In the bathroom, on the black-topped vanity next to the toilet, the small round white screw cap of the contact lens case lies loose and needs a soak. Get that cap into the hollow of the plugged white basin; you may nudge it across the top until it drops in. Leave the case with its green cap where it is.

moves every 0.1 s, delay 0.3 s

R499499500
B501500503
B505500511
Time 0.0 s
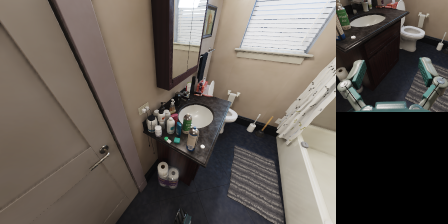C539 R630615249501510600600496499070

B510499523
B515499534
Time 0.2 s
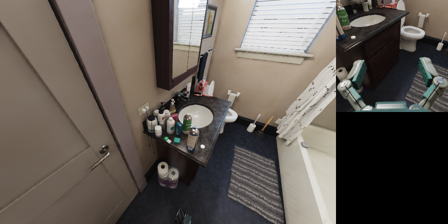C539 R630615249501510600600496499070

B519499544
B523499554
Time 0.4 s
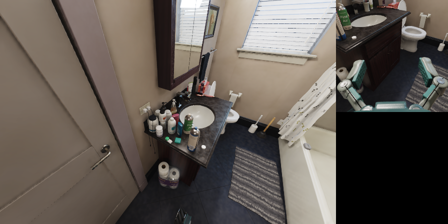C539 R630615250500510600600496500070

B527499562
B530499569
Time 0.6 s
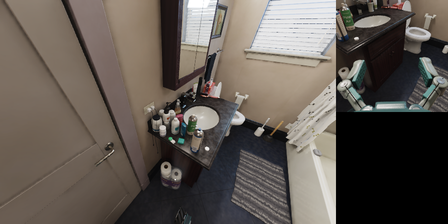C539 R630615251500510600600496501070

B532499575
B533499578
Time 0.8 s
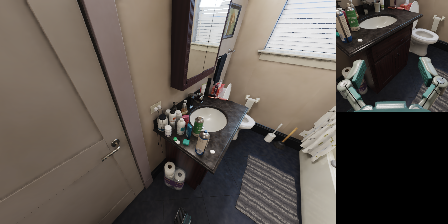C539 R630615255496510599600496504070

R499498500 B533499579
B533499579
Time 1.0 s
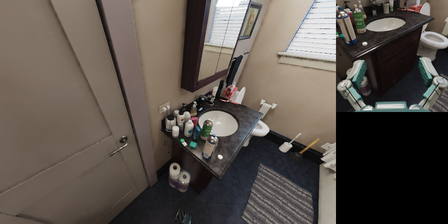C538 R625614262495510599600496505070

B533500578
B532500575
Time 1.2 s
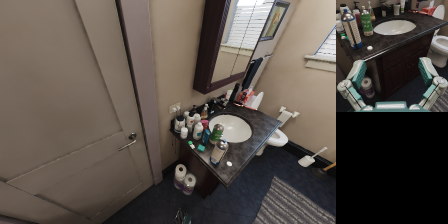C538 R625614254497510599600496503070

B529499569
B526499563
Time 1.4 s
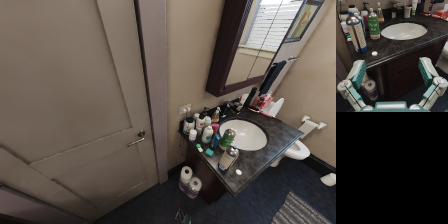C538 R625614255497510599600496503070

B522499554
B519499545
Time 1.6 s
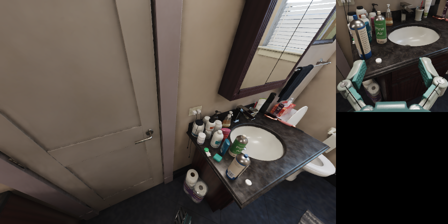C539 R623614258497510599600496503070

B515499534
B510499523
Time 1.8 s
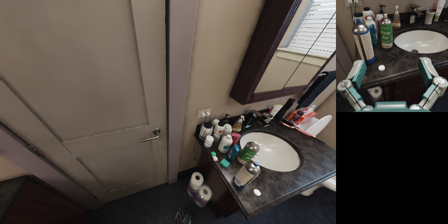C539 R623614260496510599600496505070

B505499512
hold
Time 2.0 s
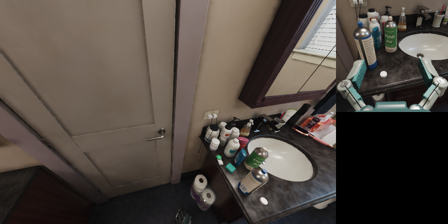C539 R623614258498510599600496503070

hold
hold
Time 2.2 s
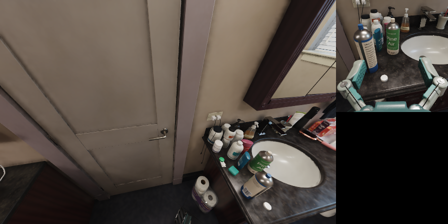C539 R623614255499510600600496501070

hold
R499499500
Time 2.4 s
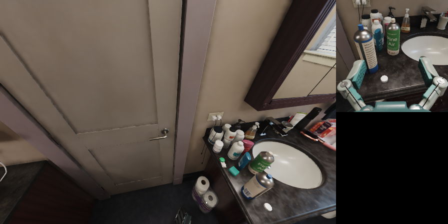C539 R623614254500510600600496501070

R499503503498500500500
R498508506496499500500
R496518512492498500500
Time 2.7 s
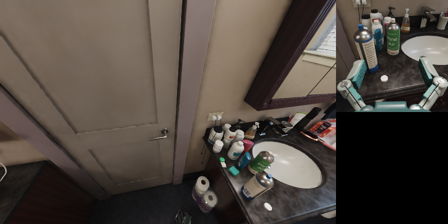C539 R623614254500510600600496501070

R495527518488497500500
R493536522485496500500
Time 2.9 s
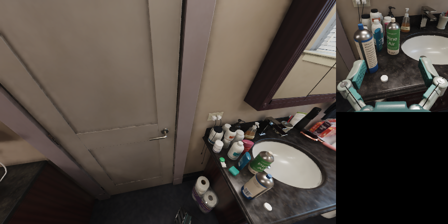C539 R623615255500512599600496501070

R493541524483496499491
R493544525482497499500
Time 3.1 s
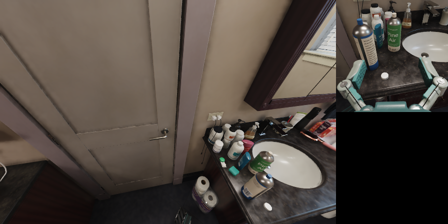C539 R622620258498518598600496503070

R493545524482497500485
R493546522483496500500
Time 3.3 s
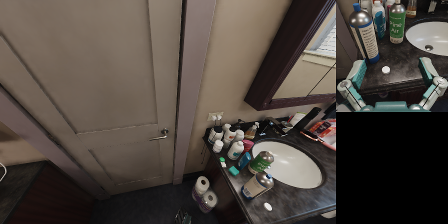C539 R621626262495526596600496506070

R494545521483496500489
R495541518485497499500
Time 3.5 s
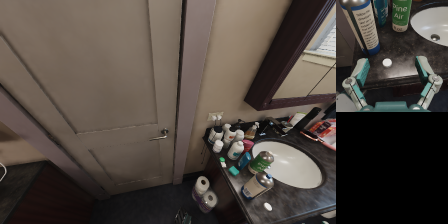C539 R620636267493539592600496509061

R495536514487497499500
R496526509490498500500
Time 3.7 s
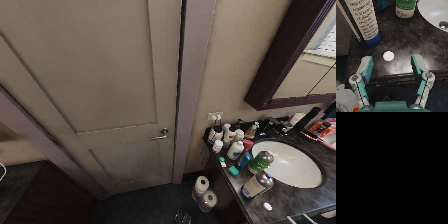C539 R618649273490552585599498513051

R497515505494499500500
R499506502
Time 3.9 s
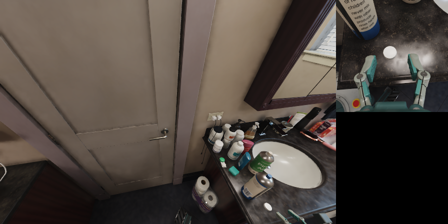C539 R618656277488559580599499515044

hold
hold
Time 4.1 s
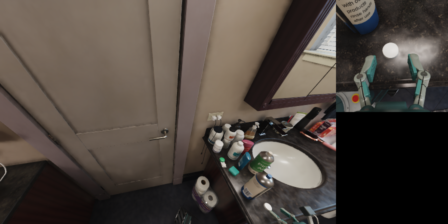C539 R617662279487565574598500517044

hold
hold
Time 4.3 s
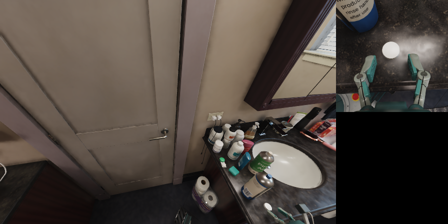C539 R617664279487567573598500518044

hold
R499497499
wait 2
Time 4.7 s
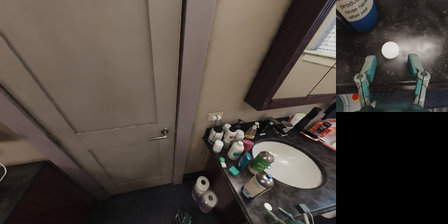C539 R617664279487567573598500517044

R499498500
hold
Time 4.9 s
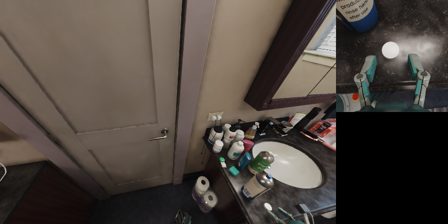C539 R617664279487567573598500517044

R499499500
R498500502499500500500
R497502505
R497504508
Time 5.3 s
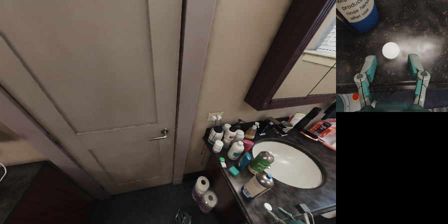C539 R617663279487567573598500517044

R497505510
R498504508
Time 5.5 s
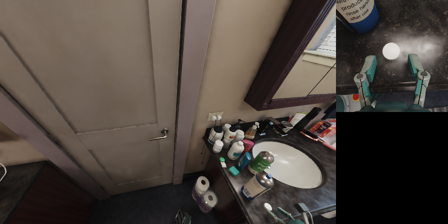C539 R616664280487568573598500517044

R498503505
hold
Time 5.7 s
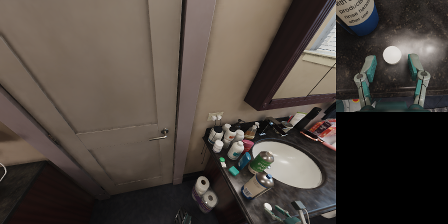C539 R616666283487568573598500517044

hold
hold
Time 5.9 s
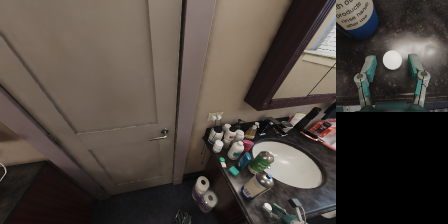C539 R615666284487568573598500517044

R499498500500500500481
hold
hold
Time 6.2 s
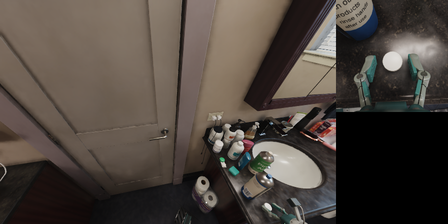C539 R615667284487568573598500517044

hold
R500499499500500500492
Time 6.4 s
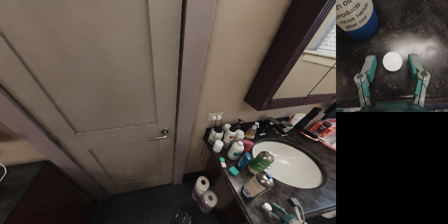C539 R615667284487568573598500517041

hold
hold
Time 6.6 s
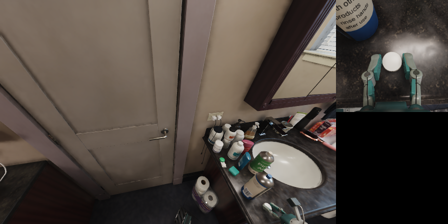C539 R615667284487568573598500517029

hold
R501493502500501500500
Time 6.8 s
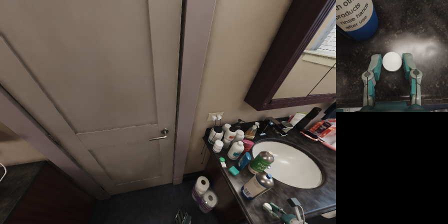C539 R615667284487568573598500517029

R505487505500502500500
R514480511498504500500
R525477519497506500500
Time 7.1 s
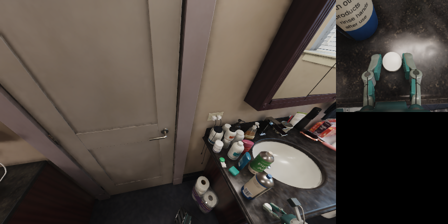C539 R615667284487568573598500517029

R535479527497508501500
R541484532496511502500
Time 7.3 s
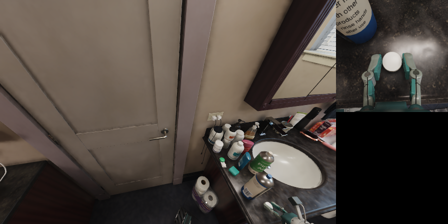C539 R617663286488568572599501515029

R544490534495513502500
R545495534495513501500
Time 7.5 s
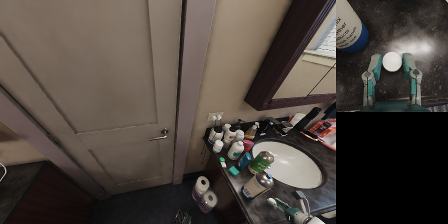C539 R623659291492570571599501510029

R545500534494514501500
R545503533494515501500
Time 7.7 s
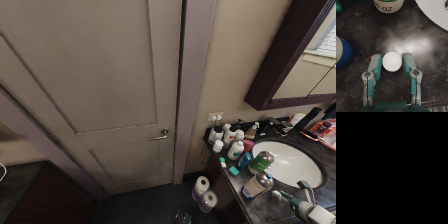C539 R630656296495572570600503504029

R545507533494515501500
R544511533494515502500
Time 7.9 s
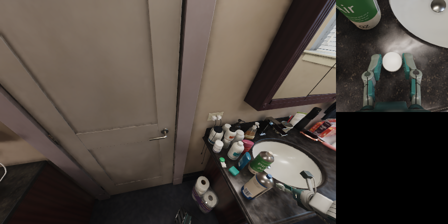C539 R640656304501574567600504494029

R542516531494515502500
R540520529494515501500
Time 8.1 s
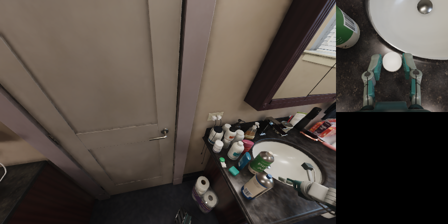C539 R652657313509578562598504481029

R537525527494515501500
R533530525494514501500
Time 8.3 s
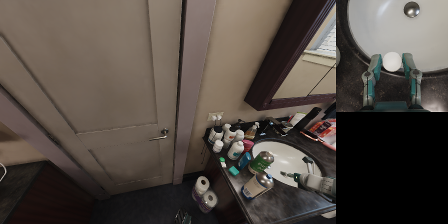C539 R659659318513580558596505473029

R530537524494513501500
R527542521494513501500
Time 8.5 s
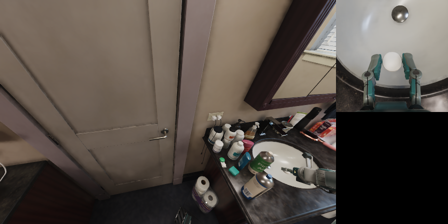C539 R668663325518583553593504462029

R522546517495512501500
R517547513496510501500
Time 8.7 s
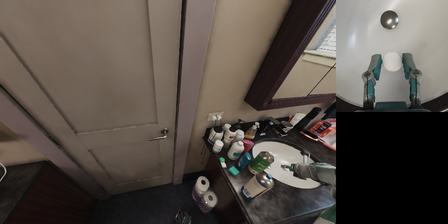C539 R677671332523586546587503451029

R511543509496508501500
R507536506497506500500
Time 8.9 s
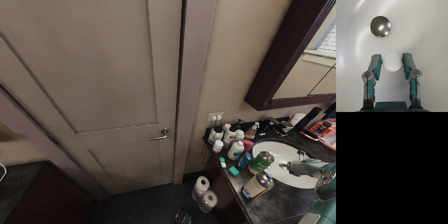C538 R685677334527588539581502442029

R504527503
R502518501
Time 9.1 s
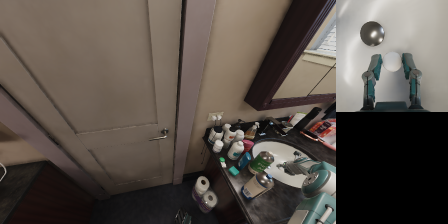C538 R688685336528589536578501437029

R500510500
R500506500
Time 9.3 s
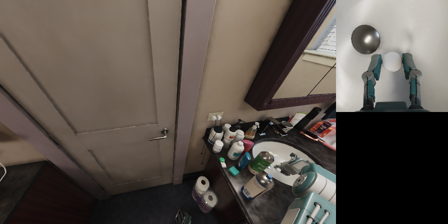C538 R690693338529590533575500434029

hold
hold
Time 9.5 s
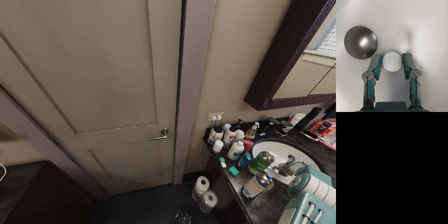C538 R690697339530590532574499433029

R499498499
hold
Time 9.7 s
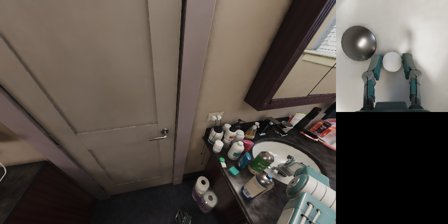C538 R690699339530590532574499433029

R499498499500500500515
hold
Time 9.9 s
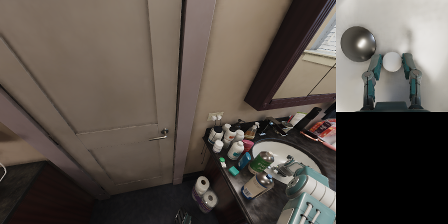C538 R690699339530590532575499433029

hold
hold
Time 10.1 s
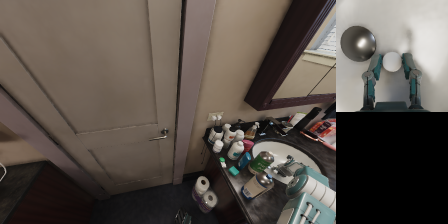C538 R690699339530590532575499433029

hold
R499492499
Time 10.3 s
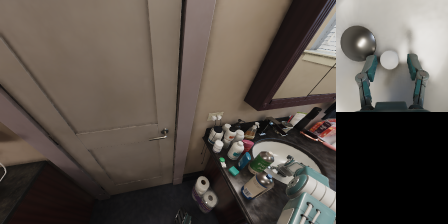C538 R690699339529590532575499433044

R499485499
R498472498502500499500
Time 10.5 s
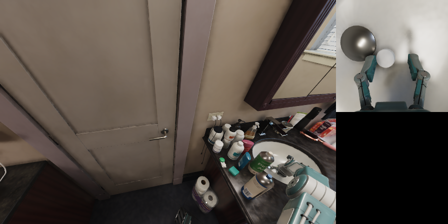C538 R690699339529590532575499433044

R496462496503500498508
R496451495504501496500
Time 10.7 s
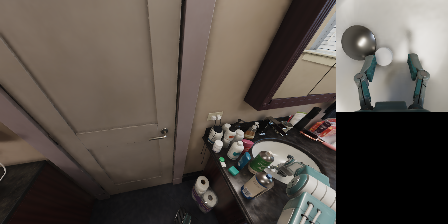C538 R690696339530590532575499433044

R494448493505501495515
R492445491507501495500
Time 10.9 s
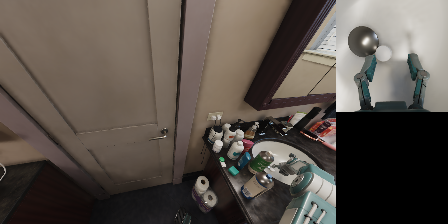C538 R690691338530589534575500433044

R490447490507500494512
R490453490507500494500
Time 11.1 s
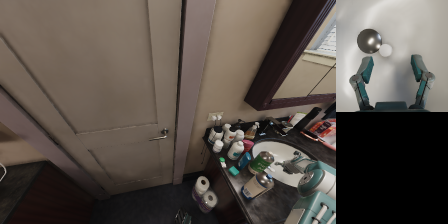C538 R689681337534587536574499433054

R491462491506500495500
R494474493505500496500
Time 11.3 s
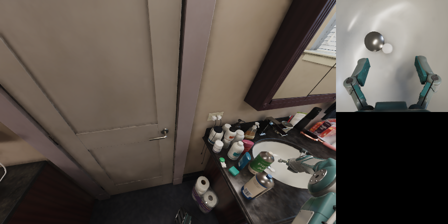C538 R687669335537583541574500432063

R496485495
R498493497501500499500
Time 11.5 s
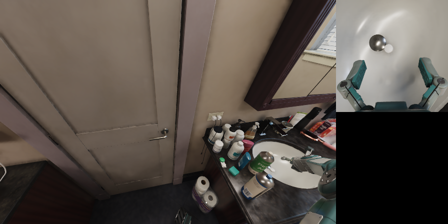C538 R685660333541579545574500432070

hold
hold
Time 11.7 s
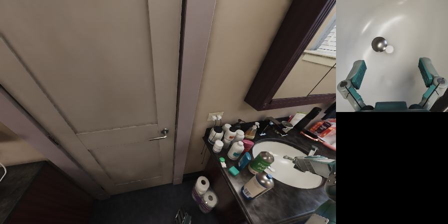C538 R684656332543577547574500432070

hold
hold
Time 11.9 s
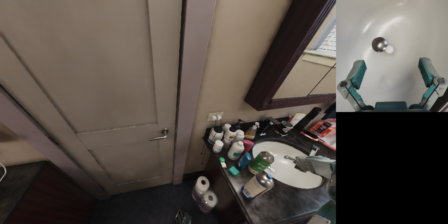C538 R684655332544577547574500432070

hold
hold
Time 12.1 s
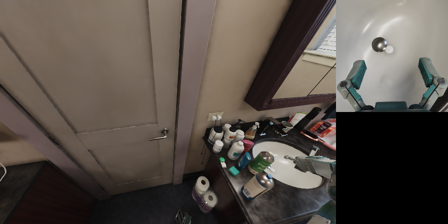C538 R684655332544577547574500432070

hold
hold
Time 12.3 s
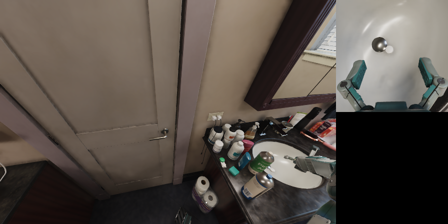C538 R684655332544577547574500432070

hold
hold
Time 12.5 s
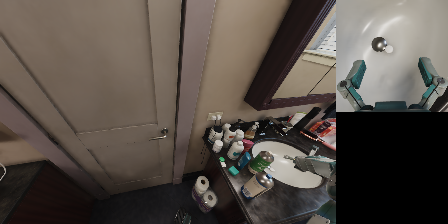C538 R684655332543577547574500432070

hold
hold
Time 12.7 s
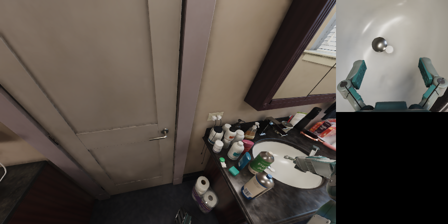C538 R684655332543577547574500432070

done
